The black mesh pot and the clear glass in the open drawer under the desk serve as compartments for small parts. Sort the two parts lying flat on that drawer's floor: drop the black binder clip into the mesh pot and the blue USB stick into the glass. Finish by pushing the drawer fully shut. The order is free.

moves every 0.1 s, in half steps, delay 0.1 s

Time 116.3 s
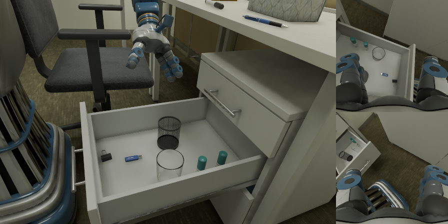C534 R373549293576563484455533417115t500428616i515570617m485570617e280457294 L499550380518565426424462448114t500572616i515429617m485429617e475439421

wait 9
Li500501500m500501500
L496508499505500503500t500495500i500506500m500506500
L491518497511498506500t500488500i500512500m500512500
L487532494520496509500t500488500i500511500m500511500
L481544493528496514500t500490499i500511499m500511499
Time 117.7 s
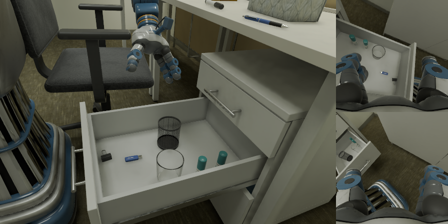C534 R373549293576563484455533417115t500428616i515570617m485570617e280457294 L498553380517570430425463445104t500565617i515438618m485438618e476439419

L478552491531496517500t500490499i500511499m500511499
L478554489533496517500t500489500i500511500m500511500
L478554489535494517500t500495500i500501500m500501500
L478552489533494517500t500494500i500505500m500505500
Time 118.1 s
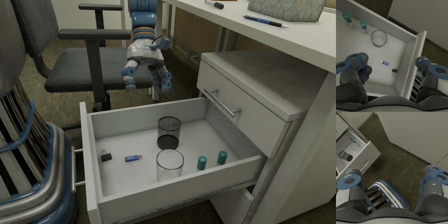C534 R373549293576563484455533417115t500428616i515570617m485570617e280457294 L493565378509586449432468434081t500553616i515450617m485450617e479442409

L478554489533496517500t500498500i500502500m500502500
L476554490533496517500t500495499i500505499m500505499
L476552492533494517500t500494500i500504500m500504500
L475552494533494517500t500487499i500510500m500510500
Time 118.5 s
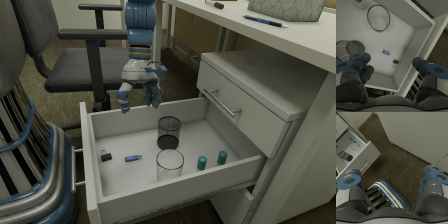C534 R373549293576563484455533417115t500428616i515570617m485570617e280457294 L489575376500595470437476426075t500550616i515452617m485452617e481447400

L475550496535496517500t500499500i500501500m500501500
L475546498535496519500
L476542502533494517500
L477540506535494517500
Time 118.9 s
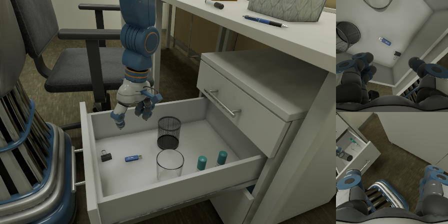C534 R373549293576563484455533417115t500428616i515570617m485570617e280457294 L483588375486599498443490418067t500545616i515455617m485455617e473461361

L473538510535496517500
L473538510533496517500
L474536512533494517500
L476532512531494515500
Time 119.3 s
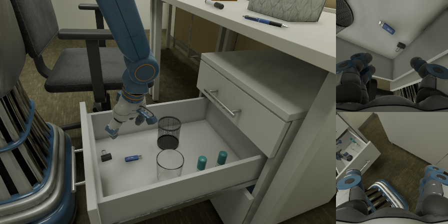C534 R373549293576563484455533417115t500428616i515570617m485570617e280457294 L478596377474595519446503416069t500546616i515454617m485454617e463475346

L481524507524496510500
L486516504515498506500
L492508503
hold
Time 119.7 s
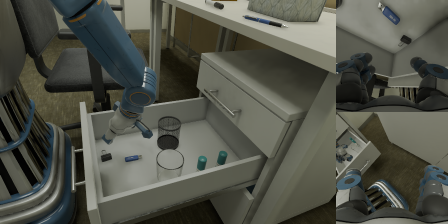C534 R373549293576563484455533417115t500428616i515570617m485570617e280457294 L474601378466587535448514416069t500546616i515454617m485454617e455489341

L500498502500500500500
hold
L500502500
L496510503498502500500
L493522507494506499500
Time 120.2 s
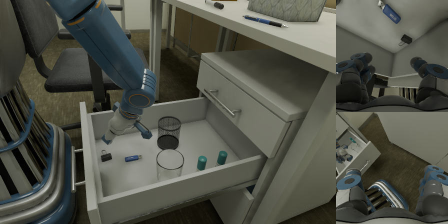C534 R373549293576563484455533417115t500428616i515570617m485570617e280457294 L474602379466587536448514416069t500546616i515454617m485454617e455490341

L490540514490510498500
L487556518485514496500
L485560519485516494500
L486556516487516494500
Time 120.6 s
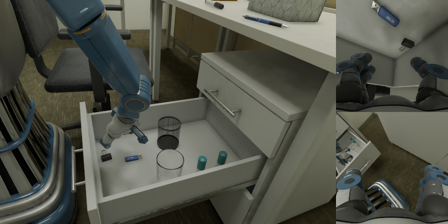C534 R373549293576563484455533417115t500428616i515570617m485570617e280457294 L471610381469590532442509419069t500546616i515454617m485454617e457493345

L490548512489510496500
L493538507
L499526504498502498500
L503516506
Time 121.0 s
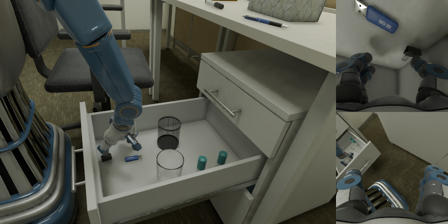C534 R373549293576563484455533417115t500428616i515570617m485570617e280457294 L469622384474593527436505423069t500546616i515454617m485454617e458501351

L516508512
L529506520
L537504527
L537500529
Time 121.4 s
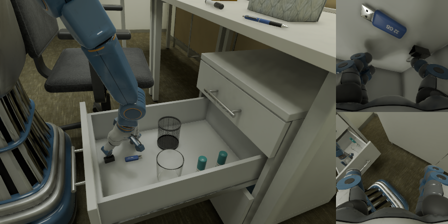C534 R373549293576563484455533417115t500428616i515570617m485570617e280457294 L472623387474593527435504424070t500547615i515454617m485454617e460502354

L539498528
L539498526t500498498i500503498m500503498e506514523
L530488524t500492494i500508494m500508494
L521476517t500494497i500503499m500503499
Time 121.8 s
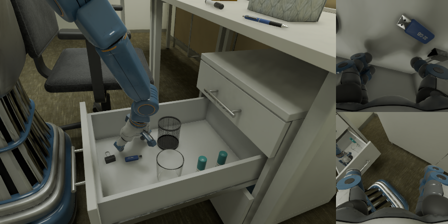C534 R373549293576563484455533417115t500428616i515570617m485570617e280457294 L482623393474593527436505424067t500546615i515456616m485456616e462505361

L506472501493502493500t500492498i500506499m500506499
L490474487486506486500t500498498i500503498m500503498
L478480477481510481500t500497497i500504497m500504497
L470490474478512479500t500498497i500503497m500503497
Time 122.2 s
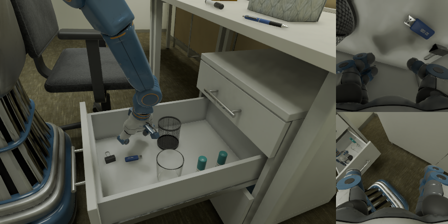C534 R373549293576563484455533417115t500428616i515570617m485570617e280457294 L483618393480595522434504425055t500539612i515461614m485461614e466497360

L470494476481510481500t500497497i500503497m500503497
L477492479483510482500t500499499i500501499m500501499e554466664
L487490480483508484500t500493497i500505498m500505498e530488653
L497490482486506486500t500499500i500500499m500500499
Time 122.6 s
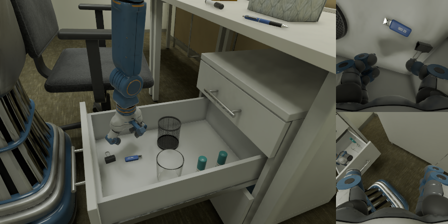C534 R373549293576563484455533417115t500428616i515570617m485570617e280457294 L476616388497600508428503430048t500536608i515465610m485465610e480484392

L498496488491504491500t500495498i500504498m500504498
Lt500502501i500500499m500500499
hold
Lt500502501
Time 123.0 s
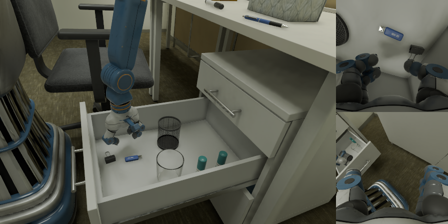C534 R373549293576563484455533417115t500428616i515570617m485570617e280457294 L475615386503600502427504432043t500533607i515467609m485467609e481485399

Lt500501500
L498500498502500502500t500506502i500495503m500495503
L497500496507500503500t500509505i500490506m500490506
L497500494513502508500t500510506i500489507m500489507
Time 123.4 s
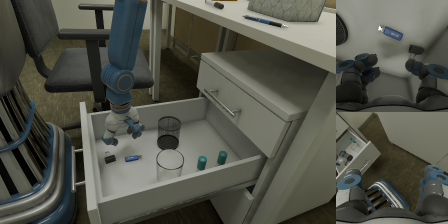C534 R373549293576563484455533417115t500428616i515570617m485570617e280457294 L475615386501600505427504432053t500538610i515463611m485463611e480484395

L495502493518502511500
L493502491518500511500t500505503i500495503m500495503
L500500488518500511500e416526303
L509496482520502509500
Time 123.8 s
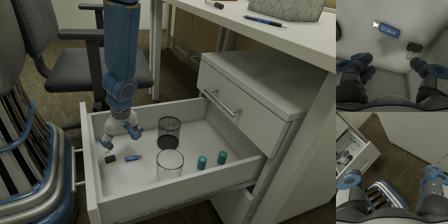C534 R373549293576563484455533417115t500428616i515570617m485570617e280457294 L473616384493599516426506433068t500546614i515455616m485455616e476484373

L511494478522504509500
L503498483524502512500
L501500484529502516500
L498506488529502516500
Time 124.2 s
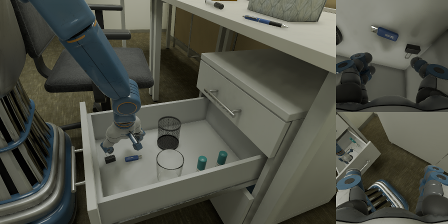C534 R373549293576563484455533417115t500428616i515570617m485570617e280457294 L475615380485593532424510436070t500547615i515454617m485454617e453495342

L495518497522502511500
L494526503513502506500
L496526503e501526520
L498522502e511512519
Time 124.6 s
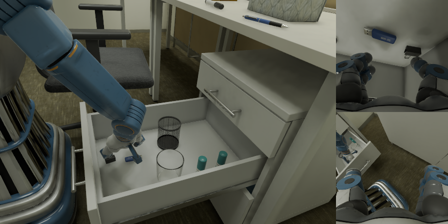C534 R373549293576563484455533417115t500428616i515570617m485570617e280457294 L474620379479586546422514439070t500547615i515454617m485454617e444508343

L498514502e508506513
L498510502e505504507
hold
Lt500501501
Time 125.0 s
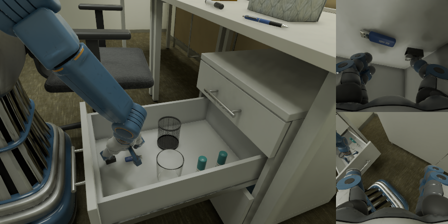C534 R373549293576563484455533417115t500428616i515570617m485570617e280457294 L474621379479586545422513439069t500546615i515454617m485454617e446509345

hold
Lt500502501
L500506502
L503506506
L506506515
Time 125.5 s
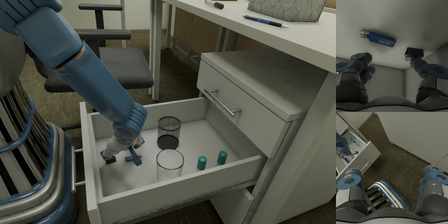C534 R373549293576563484455533417115t500428616i515570617m485570617e280457294 L474621379478587545422512439070t500547615i515454617m485454617e446509345

L512504526
L516502536
L516500540
L519500542t500499500
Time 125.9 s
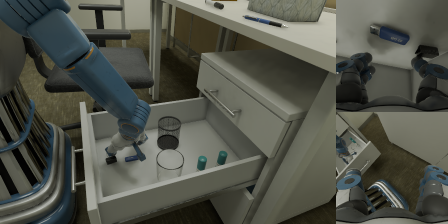C534 R373549293576563484455533417115t500428616i515570617m485570617e280457294 L477622386479587545422513439071t500548616i515454617m485454617e449509347

L519500542
L516492536t500494496i500506496m500506496
L513480528t500489493i500510493m500510493
L504474515496502499500t500495500i500504500m500504500
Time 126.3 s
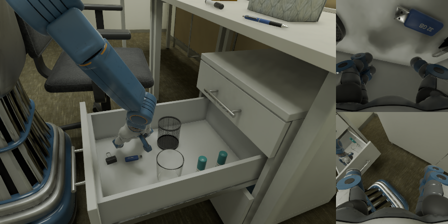C534 R373549293576563484455533417115t500428616i515570617m485570617e280457294 L481620395479587546422514439061t500543613i515459614m485459614e454508352

L496476503487504494500t500500499i500500499m500500499
L487482492478508491500t500497497i500504497m500504497
L478490487472512488500t500498497i500503497m500503497
L474494488470512487500t500496497i500504497m500504497
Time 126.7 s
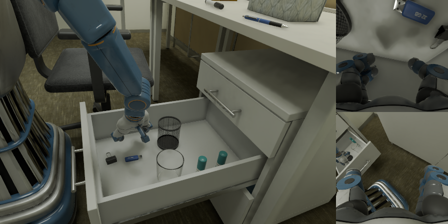C534 R373549293576563484455533417115t500428616i515570617m485570617e280457294 L479616394488594532419509442053t500539610i515463611m485463611e463495353

L472496490470512489500t500497498i500501499m500501499
L474496490472514490500t500494498i500505499m500505499
L482496487472514488500t500497499i500502499m500502499
L490494485472512488500t500496499i500504499m500504499
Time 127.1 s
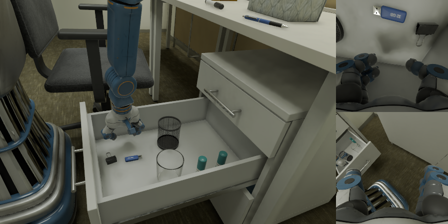C534 R373549293576563484455533417115t500428616i515570617m485570617e280457294 L473615392497599515415505448047t500535609i515466610m485466610e477485376

L494496491478508491500t500500499i500500499m500500499
L495500495487504494500
hold
Lt500501500
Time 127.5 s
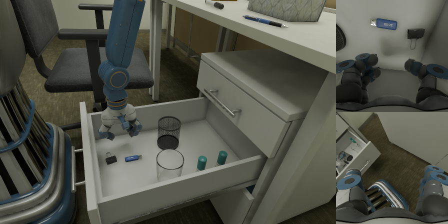C534 R373549293576563484455533417115t500428616i515570617m485570617e280457294 L472615390503600502413504452045t500534608i515467609m485467609e481484401

hold
hold
L500500498500498500500t500505503i500495503m500495503
L499502494500496500500t500510506i500490506m500490506
L500504488500492500500t500515508i500487507m500487507
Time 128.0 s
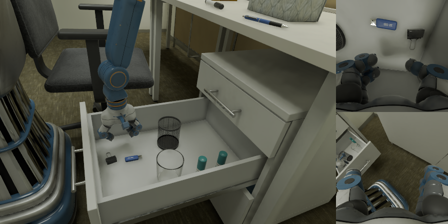C534 R373549293576563484455533417115t500428616i515570617m485570617e280457294 L472615389503600502413504450053t500538610i515463612m485463612e480485401

L500506486500488500500t500517506i500485505m500485505
L499508484500486500500t500518503i500482503m500482503
L501508484500486500500t500514501i500485501m500485501
L503508481500486500500
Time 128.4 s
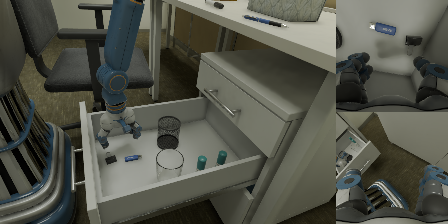C534 R373549293576563484455533417115t500428616i515570617m485570617e280457294 L472616386503600502418504443086t500555616i515447618m485447618e480486399

L501508482500486500500
L501506484500488500500
L502506486500488500500
L500504488500490500500
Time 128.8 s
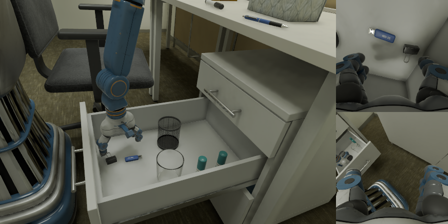C534 R373549293576563484455533417115t500428616i515570617m485570617e280457294 L472618382503600502424504435099t500561616i515440617m485440617e480488396

L501502494500494500500t500503500i500497500m500497500
L502502498t500506500i500495500m500495500
Lt500505500i500495500m500495500
hold
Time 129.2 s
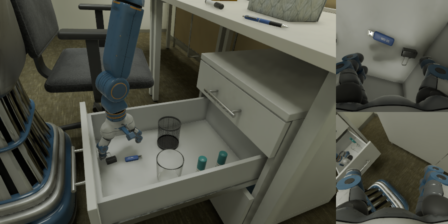C534 R373549293576563484455533417115t500428616i515570617m485570617e280457294 L472619381502600502427503432108t500566616i515436617m485436617e479489394

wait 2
L500502500
L500506500
L500512500
L500518500
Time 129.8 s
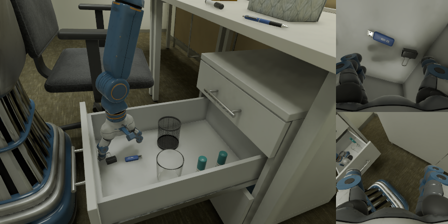C534 R373549293576563484455533417115t500428616i515570617m485570617e280457294 L472620381503600502427504432110t500567616i515434617m485434617e479490394

L500520500
L500518498
L500514498
L500510500t500498500i500503500m500503500
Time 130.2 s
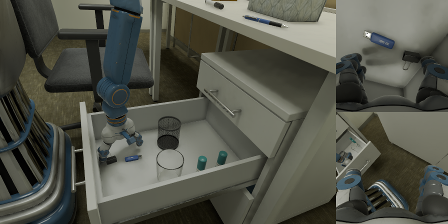C534 R373549293576563484455533417115t500428616i515570617m485570617e280457294 L472624381502600502427503432110t500567616i515434617m485434617e478493393

L502504502t500498501i500502501m500502501
L502500502t500496501i500504501m500504501
L503500504t500496500i500504500m500504500
L503500504t500497499
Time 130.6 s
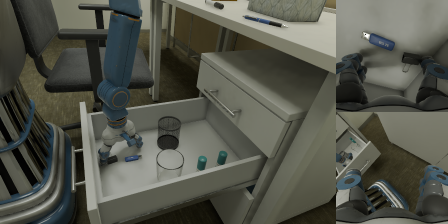C534 R373549293576563484455533417115t500428616i515570617m485570617e280457294 L473625381503600502427504432106t500565617i515436618m485436618e477495393

L503500504t500498499i500503499m500503499
L503500504t500497499i500504499m500504499
L503500504t500496500i500504500m500504500
L503500504t500495500i500505500m500505500
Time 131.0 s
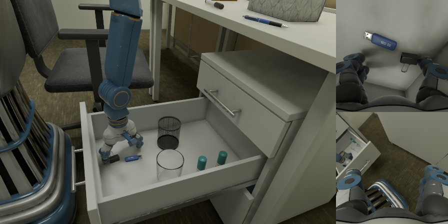C534 R373549293576563484455533417115t500428616i515570617m485570617e280457294 L473625382503600502427504432098t500561616i515441617m485441617e477495393

L505500503t500495500i500506500m500506500
Lt500495500
L502500502t500495500i500505500m500505500
L503500504t500495500i500506500m500506500
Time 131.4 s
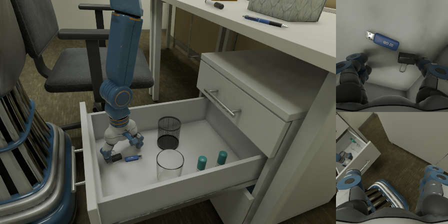C534 R373549293576563484455533417115t500428616i515570617m485570617e280457294 L474625382502600502427503432086t500556616i515447617m485447617e477495393

L503500504t500495500
L505500503t500495500i500505499m500505499
L502500502t500495499i500505498m500505498
L500502500t500495498i500506497m500506497
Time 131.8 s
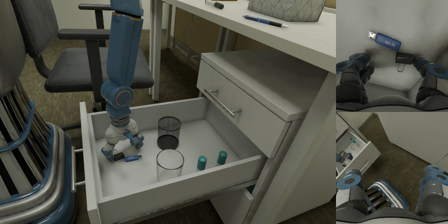C534 R373549293576563484455533417115t500428616i515570617m485570617e280457294 L475625383503600503427504432076t500551616i515452617m485452617e477495393

L498504498t500495498i500506497m500506497
Lt500494497i500506497m500506497
L500502500t500495497i500505497m500505497
L500504500t500495497i500505497m500505497
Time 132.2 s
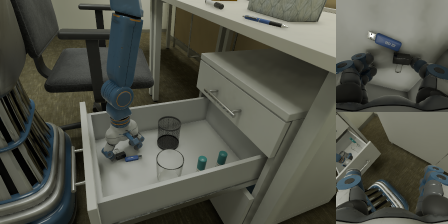C534 R373549293576563484455533417115t500428616i515570617m485570617e280457294 L475626383503600502427504432063t500545614i515459614m485459614e477495393

L500504500t500496497i500505497m500505497
L500504500t500496496
Lt500496496i500502498m500502498
Lt500498500i500501500m500501500
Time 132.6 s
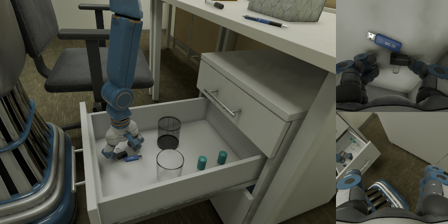C534 R373549293576563484455533417115t500428616i515570617m485570617e280457294 L475627383502600502427503432052t500539610i515464610m485464610e477496393

Lt500498499i500501499m500501499
hold
hold
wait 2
L500500498500498500500
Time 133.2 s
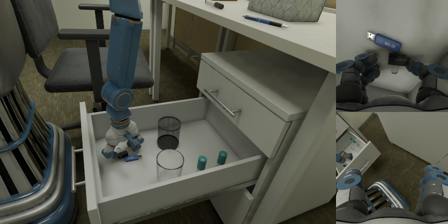C534 R373549293576563484455533417115t500428616i515570617m485570617e280457294 L475627383503600502427504432047t500536608i515466609m485466609e477496393

L499502494500496500500t500499500i500501500m500501500
L498504490500492500500
L496506488500490500500
L496506490500492500500
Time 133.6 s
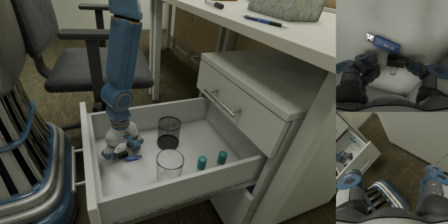C534 R373549293576563484455533417115t500428616i515570617m485570617e280457294 L475627382502600503429504429046t500535608i515466609m485466609e476497392

L499506492
L499504494500498500500
Lt500503501
hold
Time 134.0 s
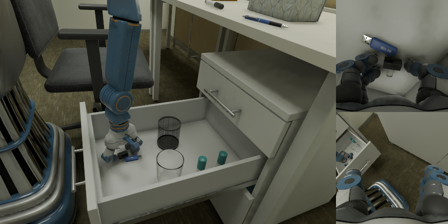C534 R373549293576563484455533417115t500428616i515570617m485570617e280457294 L474628380502600502432503427043t500533607i515467609m485467609e476497390

Lt500499501i500502500m500502500
Lt500497501i500505500m500505500
Lt500496501
Lt500496501i500505500m500505500
Lt500496500i500505500m500505500
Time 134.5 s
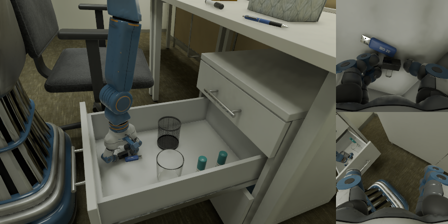C534 R373549293576563484455533417115t500428616i515570617m485570617e280457294 L474628380502600502432503427039t500531607i515470609m485470609e476497390

Lt500496500i500505500m500505500
Lt500496500i500505500m500505500
Lt500496501i500505500m500505500
Lt500496501i500505500m500505500
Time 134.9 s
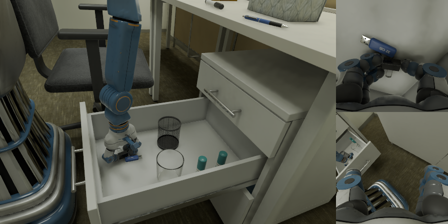C534 R373549293576563484455533417115t500428616i515570617m485570617e280457294 L474628380502600502432503427029t500527607i515475609m485475609e476497390

Lt500502501i500499500m500505500
Li500499500m500503500
Lt500498499i500502499m500501499
Lt500495498i500505498m500501498
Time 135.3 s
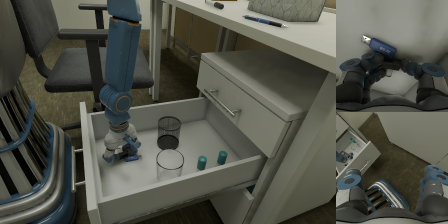C534 R373549293576563484455533417115t500428616i515570617m485570617e280457294 L474628380502600502432503427026t500526608i515476610m485479610e476497390

Lt500494497i500506497m500502498
Lt500495498
L500500502
L500496502
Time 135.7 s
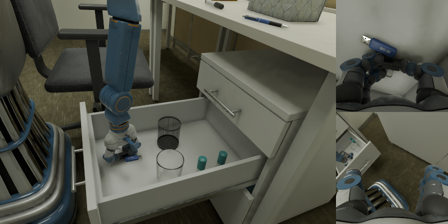C534 R373549293576563484455533417115t500428616i515570617m485570617e280457294 L474628380502600503432503427024t500524606i516477609m485479609e476497390

L500490500
L500480500
L498464500
L502448502
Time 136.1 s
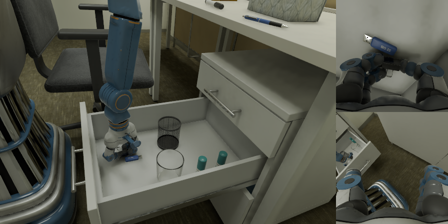C534 R373549293576563484455533417115t500428616i515570617m485570617e280457294 L474626380502600503432503427023t500524607i516477609m485479609e477495391

L505432503500498498500
L511422504501494496500
L522424509503490491500
L532432513502486488500
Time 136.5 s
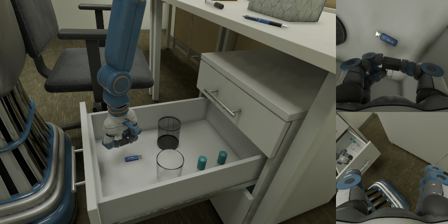C534 R373549293576563484455533417115t500428616i515570617m485570617e280457294 L475611381504600503434505425023t500524607i516477609m485479609e481482395

L528452514502486490500e505460530
L519470507501490492500e501478522
L511486504
hold
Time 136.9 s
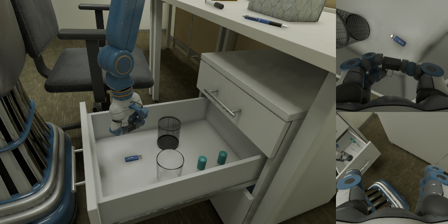C534 R373549293576563484455533417115t500428616i515570617m485570617e280457294 L481600383512599505442511419023t500524607i516477609m485479609e482472401

L500500500
hold
L502498502
L515494508501494496500
L532488513502488490500
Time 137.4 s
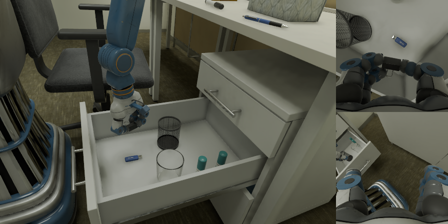C534 R373549293576563484455533417115t500428616i515570617m485570617e280457294 L482599383513599505442512419023t500524607i516477609m485479609e482471401

L554486522503482483500
L571488529503478479500
L580494532503476479500
L582498532505476479500
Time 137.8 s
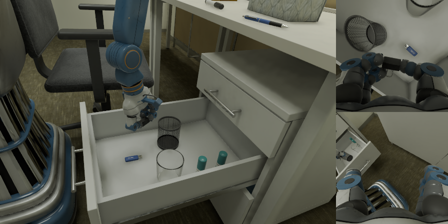C534 R373549293576563484455533417115t500428616i515570617m485570617e280457294 L493597388523597509455519413023t500524607i516477609m485479609e482470404

L573504529504476477500
L563508525504476477500e496530515
L547510519505478479500e496532511
L535512515503480481500e496532501
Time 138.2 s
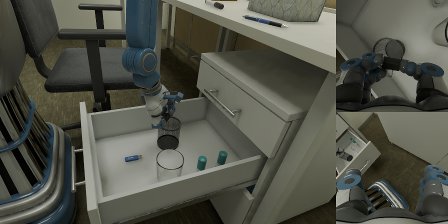C534 R373549293576563484455533417115t500428616i515570617m485570617e280457294 L511598394537591519478529407023t500524607i516477609m485479609e482476406

L524510508502486486500
L513506506502490490500
L505502503i499505498m501503499
L502500500
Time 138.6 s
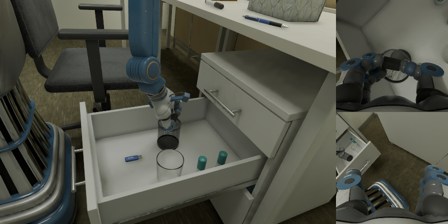C534 R373549293576563484455533417115t500428616i515570617m485570617e280457294 L515600396543587525490532406023t500524607i516477609m485479609e481480405

L500500500
hold
Lt500497499i499504498m500502499
Lt500499499i500502499m500501499
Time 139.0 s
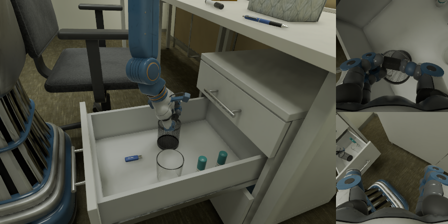C534 R373549293576563484455533417115t500428616i515570617m485570617e280457294 L515600396544586525491532406023t500524607i516477610m485479609e481480405

Lt500501500i500500499m500499500
Lt500501500i500499500m500498500
Lt500502500i500498500m500497500
Lt500502500i500498500m500497500
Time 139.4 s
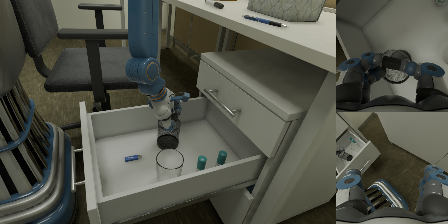C534 R373549293576563484455533417115t500428616i515570617m485570617e280457294 L515600396544586525491532406026t500525607i516475610m485479609e481480405

Lt500506500i500494500m500492500
Lt500507500i500494499m500492500
hold
Lt500503501
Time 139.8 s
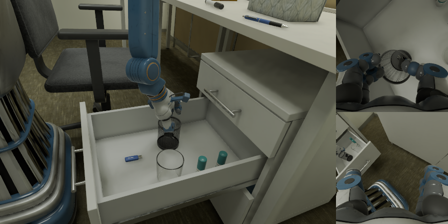C534 R373549293576563484455533417115t500428616i515570617m485570617e280457294 L515600396544586525491532406037t500531607i516471609m485472609e481480405

Lm499498500
hold
hold
hold
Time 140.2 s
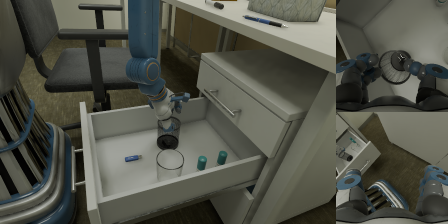C534 R373549293576563484455533417115t500428616i515570617m485570617e280457294 L515600396544586525491532406041t500533608i516469609m485469609e481480405

L487494492499494504500
L469488481496488511500t500497500i499502501m500502501
L450484467494480515500t500495500i499504501m500504501
L433488460495474519500t500495499m500505500
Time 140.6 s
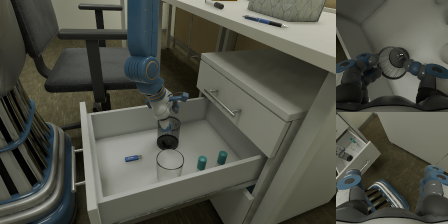C534 R373549293576563484455533417115t500428616i515570617m485570617e280457294 L512599394539588525494530405041t500533608i516469609m485469609e482478404

L424494453494472523500t500499500i500501500m500501500
L422500454494472523500t500498499i500502499m500502499e500502490
L428510455494472523500t500498500i500503500m500502500
L435522462494472523500t500498499i500502499m500502499
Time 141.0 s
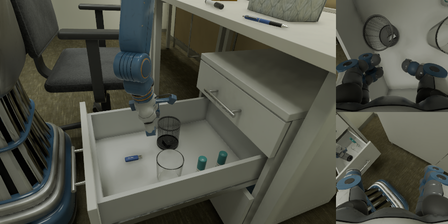C534 R373549293576563484455533417115t500428616i515570617m485570617e280457294 L496597384519594527509526404034t500529608i515472610m485472609e482475400

L450534467493472521500t500497499i500503499m500503499
L462540478495476519500t500499500i500501500m500501500
L473532486496482515500t500499500i500501500m500501500
L484520490495488509500t500501501m500500501
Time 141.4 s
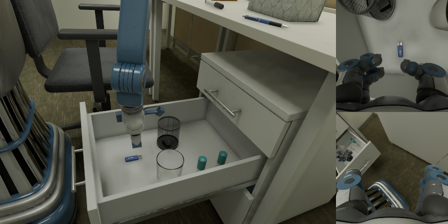C534 R373549293576563484455533417115t500428616i515570617m485570617e280457294 L484604377498597525525525406029t500526607i515474609m485475609e481483399

L493510497
hold
L500500500500500500500
hold
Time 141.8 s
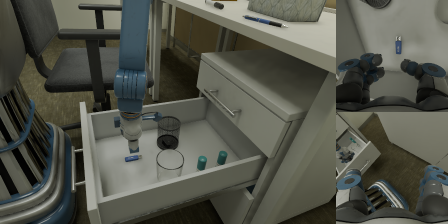C534 R373549293576563484455533417115t500428616i515570617m485570617e280457294 L482607376493597523529524407030t500527608i515474609m485475610e480486400

L500500500
L500510500
L500524500
L500542500500498500500
L500558500
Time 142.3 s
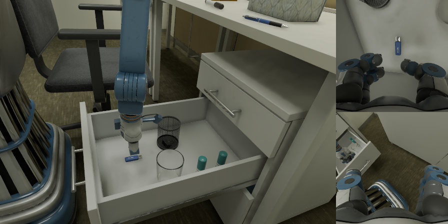C534 R373549293576563484455533417115t500428616i515570617m485570617e280457294 L482610376493597523529524407030t500527608i515474609m485475610e480488399

L500562500500498500500
L500558502
L500544500
L500532500
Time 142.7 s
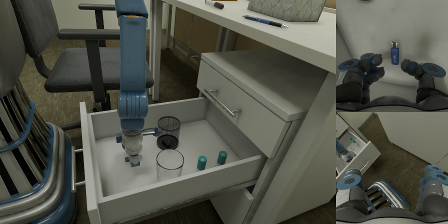C534 R373549293576563484455533417115t500428616i515570617m485570617e280457294 L482623376492597523530524408030t500527608i515474609m485475610e475501397

L500520500
L500512500
hold
hold
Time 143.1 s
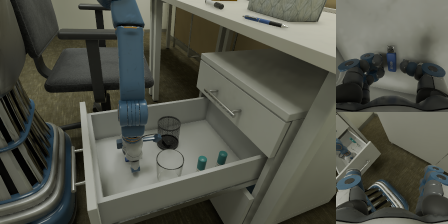C534 R373549293576563484455533417115t500428616i515570617m485570617e280457294 L483627376493597522530524408028t500525606i515474609m485475610e473506395

Lt500504503
Lt500504504
Lt500501503i500502500m500503499
Lt500498503i500504501m500505500
Lt500498502i500504500m500505500
Lt500497502i500505500m500505500
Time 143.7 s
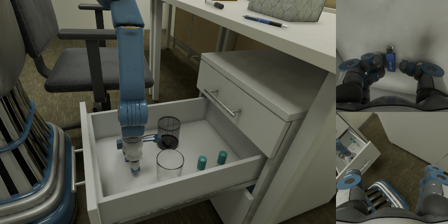C534 R373549293576563484455533417115t500428616i515570617m485570617e280457294 L483628376493597522530523408023t500522606i515476610m485477610e473506395

L497506507t500497502i500505500m500505500
Lt500497502i500505500m500505500
Lt500497502i500505500m500505500
Lt500497502i500505500m500506500
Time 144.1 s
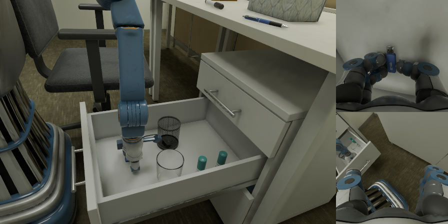C534 R373549293576563484455533417115t500428616i515570617m485570617e280457294 L483628376493597522530523408014t500518606i515481610m485482610e472506395

Lt500502501i500501499m500501499
Lt500500499i500502498m500502498
hold
L498502502
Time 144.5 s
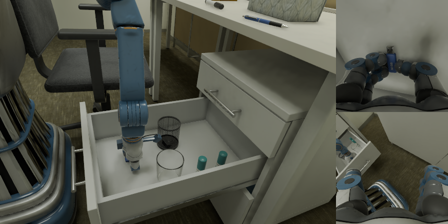C534 R373549293576563484455533417115t500428616i515570617m485570617e280457294 L483628376493597523530524408011t500517606i515482609m485483610e472506395

L498496502
L498484500
L500470500
L500444500
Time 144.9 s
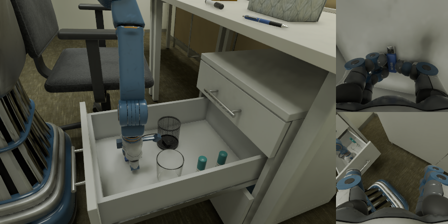C534 R373549293576563484455533417115t500428616i515570617m485570617e280457294 L482626376493597523530524408011t500517606i515483609m485483609e474502396

L502422500500500498500e531428517
L513410492500500490500e530416509
L522412486501500484500e524416498
L522430484499500482500
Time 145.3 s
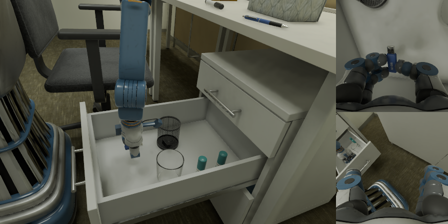C534 R373549293576563484455533417115t500428616i515570617m485570617e280457294 L484608375498597523531522408011t500517606i515483609m485483609e481484398

L518454487499500484500
L511476492
hold
hold
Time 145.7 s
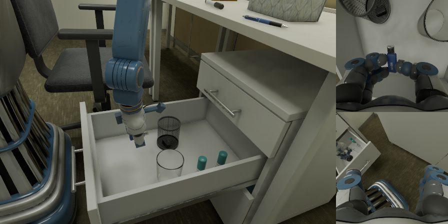C534 R373549293576563484455533417115t500428616i515570617m485570617e280457294 L487600373507597523533519408011t500517606i515483609m485483609e482478396

hold
L517492489501500492500
L537484476499502484500
L557484463499502478500
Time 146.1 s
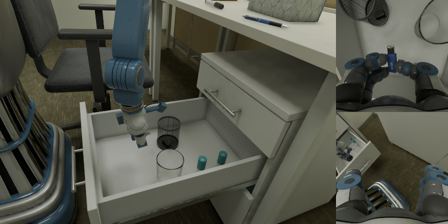C534 R373549293576563484455533417115t500428616i515570617m485570617e280457294 L490598371511597523534518408011t500517606i515483609m485483609e482478396

L571492452500502474500t500498499i500501500
L569502453500502474500
L558510458500502474500
L544518469498500474500e489538471
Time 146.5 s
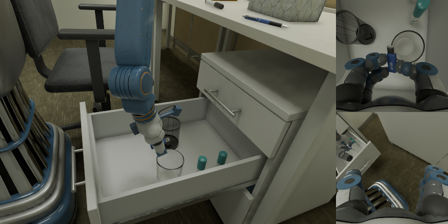C534 R373549293576563484455533417115t500428616i515570617m485570617e280457294 L506598360532592522535510407011t500516606i515483610m485483609e480481386

L531522477498500474500e487540484
L518520487499502480500t500499500m500502499e490532485
L511512492500502488500e493520491
Li500502499e497510494
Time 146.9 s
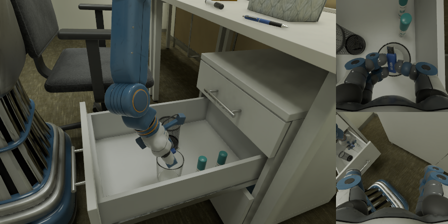C534 R373549293576563484455533417115t500428616i515570617m485570617e280457294 L511602356545587521536504407011t500516606i515482610m485483610e478488383

L500502500
Lm500503499
hold
Li500501499m500502499
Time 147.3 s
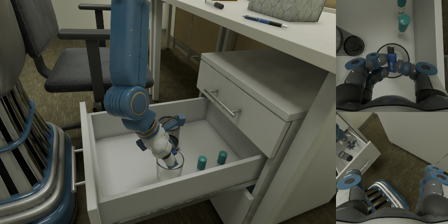C534 R373549293576563484455533417115t500428616i515570617m485570617e280457294 L511602356545587521536504407010t500516606i515483610m485484610e478488382

Li500501500m500500499
Lt500501500i500499500m500499500
Lt500502500i500498500m500498500
Lt500503500i500497500m500498500
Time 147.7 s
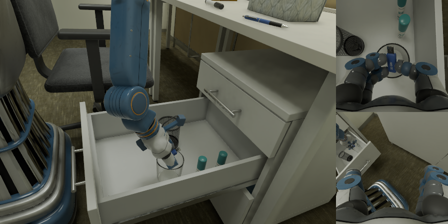C534 R373549293576563484455533417115t500428616i515570617m485570617e280457294 L511602356545587521536504407011t500517607i515482610m485483610e478488382

Lt500503500i500497500m500497500
Lt500507501i500494500m500494500
hold
Lt500505501
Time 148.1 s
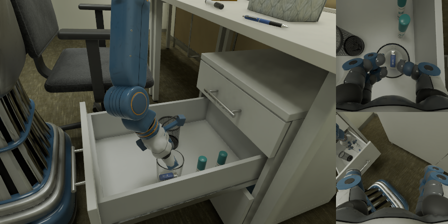C534 R373549293576563484455533417115t500428616i515570617m485570617e280457294 L511602356545587521536504407020t500521607i515478610m485479610e478488382

Li500498500
hold
Lt500501500m500499499
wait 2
L488490504
L475480506498498498500
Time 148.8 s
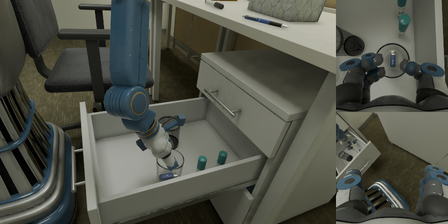C534 R373549293576563484455533417115t500428616i515570617m485570617e280457294 L511602356545587521536504407027t500525608i515476610m485476609e478487383

L455464507494496499500
L436452508492494499500t500499500i500502499m500502500
L423452512492494499500m500501500
L413458516490494500500i500502500m500501500
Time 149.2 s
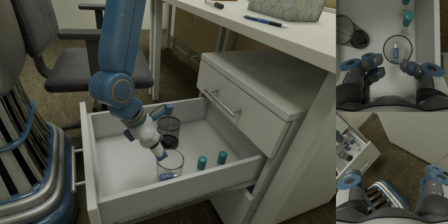C534 R373549293576563484455533417115t500428616i515570617m485570617e280457294 L501595358545587519538500408027t500525608i515476610m485476609e480480385

L405470517490494500500t500499500i500501500e504490526
L399482516492492499500t500501500i500499500
L393490517492492499500t500499500i500500501
L391494517490494500500i500500501
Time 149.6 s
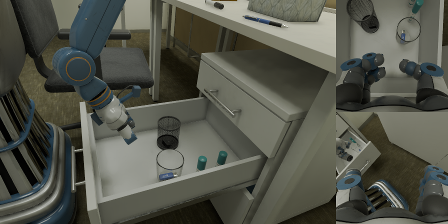C534 R373549293576563484455533417115t500428616i515570617m485570617e280457294 L481588362545588514543493410025t500524608i515477609m485477609e481477390

L392496519490494500500t500499500i500501500
L391496517492494499500e490554502
L393500517492494499500e484566499
L399506516492492499500e477574496
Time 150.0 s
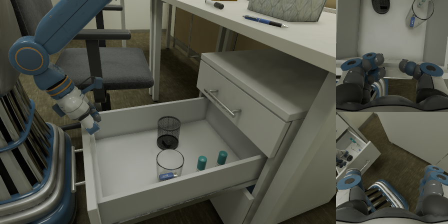C534 R373549293576563484455533417115t500428616i515570617m485570617e280457294 L456586365545589510547486413024t500524608i515477610m485477609e480486391

L416524507492494499500
L439546499492494499500
L467556499492494499500
L490554500494496499500
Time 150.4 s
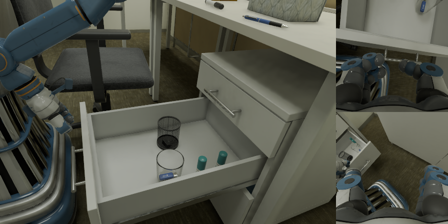C534 R373549293576563484455533417115t500428616i515570617m485570617e280457294 L437594367545589506552479417024t500524608i515478609m485477609e472505390

L507536503
L515516508
L513506506
hold
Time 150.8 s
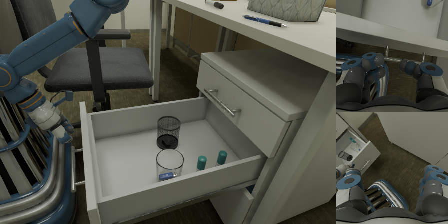C534 R373549293576563484455533417115t500428616i515570617m485570617e280457294 L438600368545589505552477418024t500524608i515478609m485477609e471507391

hold
hold
L505498503
L511500504
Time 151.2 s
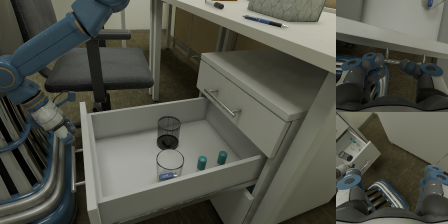C534 R373549293576563484455533417115t500428616i515570617m485570617e280457294 L439600368545589505552477418024t500524608i515478609m485477609e472506391

L524500508500500498500
L536500513501498494500
L552500520502498490500
L571500527503496483500i502500500
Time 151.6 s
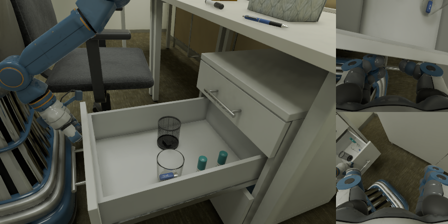C534 R373549293576563484455533417115t500428616i515570617m485570617e280457294 L445600370548588505552477418024t500524608i512478609m485477609e473504393

L588500533503494477500
L592500534504496475500i503500501
L592500534506496475500t500501501i504500501
L593498536504494475500
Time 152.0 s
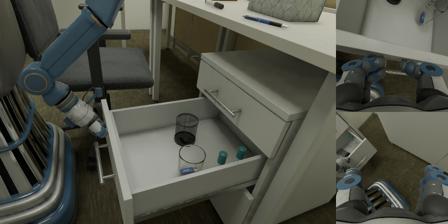C534 R373549293576563484455533417115t500428616i515570617m485570617e280457294 L463601377561579509551470419023t500523607i512477609m485477609e475501396

L593498536504494475500
L593498536504494475500i505500500
L593498536504494475500i505500500
L593498536506496475500i506500500
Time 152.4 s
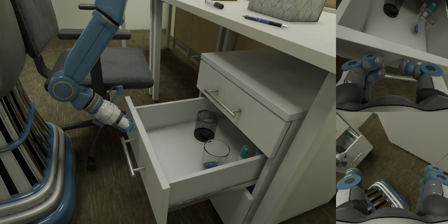C534 R373549293576563484455533417115t500428616i515570617m485570617e280457294 L482601384573566514548464420024t500524608i514477609m485477609e476499399

L592498534506496475500t500501500
L590498534504494475500
L590498534504494475500
L590500534504496477500
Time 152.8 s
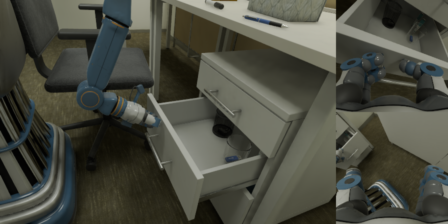C534 R373549293576563484455533417115t500428616i515570617m485570617e280457294 L502601391584551520544458421024t500524608i516478609m485477609e475501401

L590498534505496479500
L588498535505496479500i502499501
L588498535503496483500
L586498535500498490500t500501501
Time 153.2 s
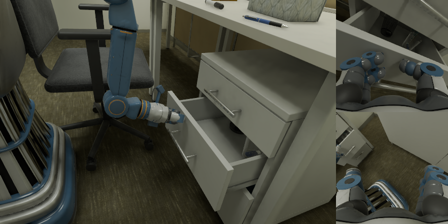C534 R373549293576563484455533417115t500428616i515570617m485570617e280457294 L522601399590535524539454421024t500524607i518478609m485477609e473505401

L582498534
L575498529500500500500i500499501
L558500523
L543500518i499499501
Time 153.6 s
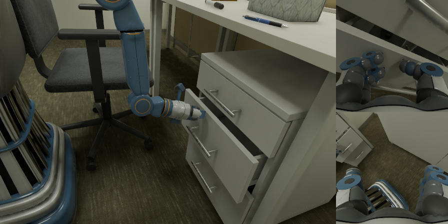C534 R373549293576563484455533417115t500428616i515570617m485570617e280457294 L540601405591532525539453421024t500524608i518478609m485477609e471509403

L532500511
L528500510i498499501
L528500510500500500500i498499500
L526500508i498499500
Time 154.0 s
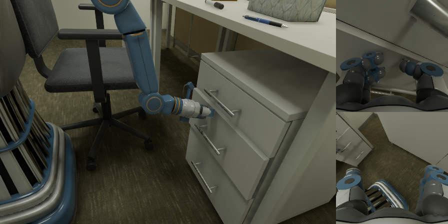C534 R373549293576563484455533417115t500428616i515570617m485570617e280457294 L547601408591532525539453421024t500524608i517477610m485477609e469511403

L515500506i499500499
L509500503t500499500
hold
hold
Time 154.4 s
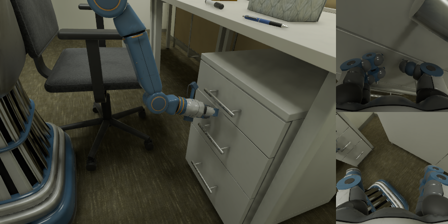C534 R373549293576563484455533417115t500428616i515570617m485570617e280457294 L550601408591532524538453421023t500523607i515477609m485477609e468514402

L505500505t500501501
hold
L503500506
L492500501t500502502
L479498495t500505502i500497501m500497501
L457494482t500510500i500491500m500492500
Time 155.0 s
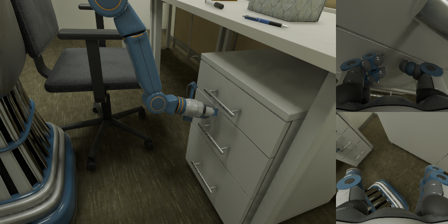C534 R373549293576563484455533417115t500428616i515570617m485570617e280457294 L548601408591532525538453421025t500525608i515477609m485477609e469512403

L437488475t500514501i500486502m500486502
L427476471t500512501i500487502m500487502
L422466470i500491502
L425462471t500504501
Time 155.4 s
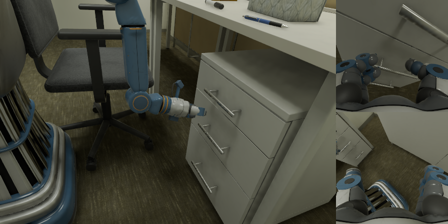C534 R373549293576563484455533417115t500428616i515570617m485570617e280457294 L532596402591533525539453421051t500538609i515464611m485464611e474503403

L431464474
L448472480
L468484487
L485492494
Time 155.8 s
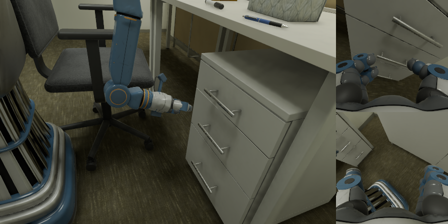C534 R373549293576563484455533417115t500428616i515570617m485570617e280457294 L521590398591533525539453421054t500539610i515463611m485462611e476498403

hold
hold
hold
hold
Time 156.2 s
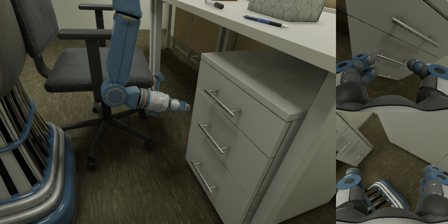C534 R373549293576563484455533417115t500428616i515570617m485570617e280457294 L520590398591533525539453421054t500539610i515462611m485462611e477497403

hold
hold
hold
hold
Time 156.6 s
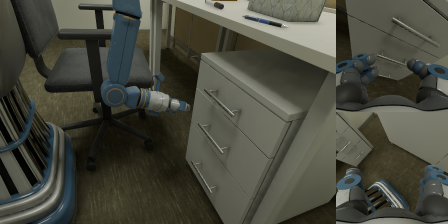C534 R373549293576563484455533417115t500428616i515570617m485570617e280457294 L520590398591533525539453421054t500539610i515462611m485462611e476497403

hold
hold
hold
hold
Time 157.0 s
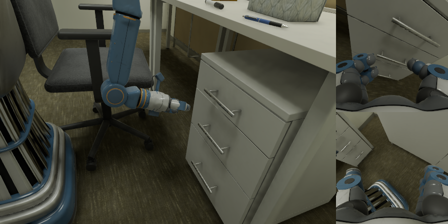C534 R373549293576563484455533417115t500428616i515570617m485570617e280457294 L520590398591533525539453421054t500539610i515462611m485462611e476497403

done
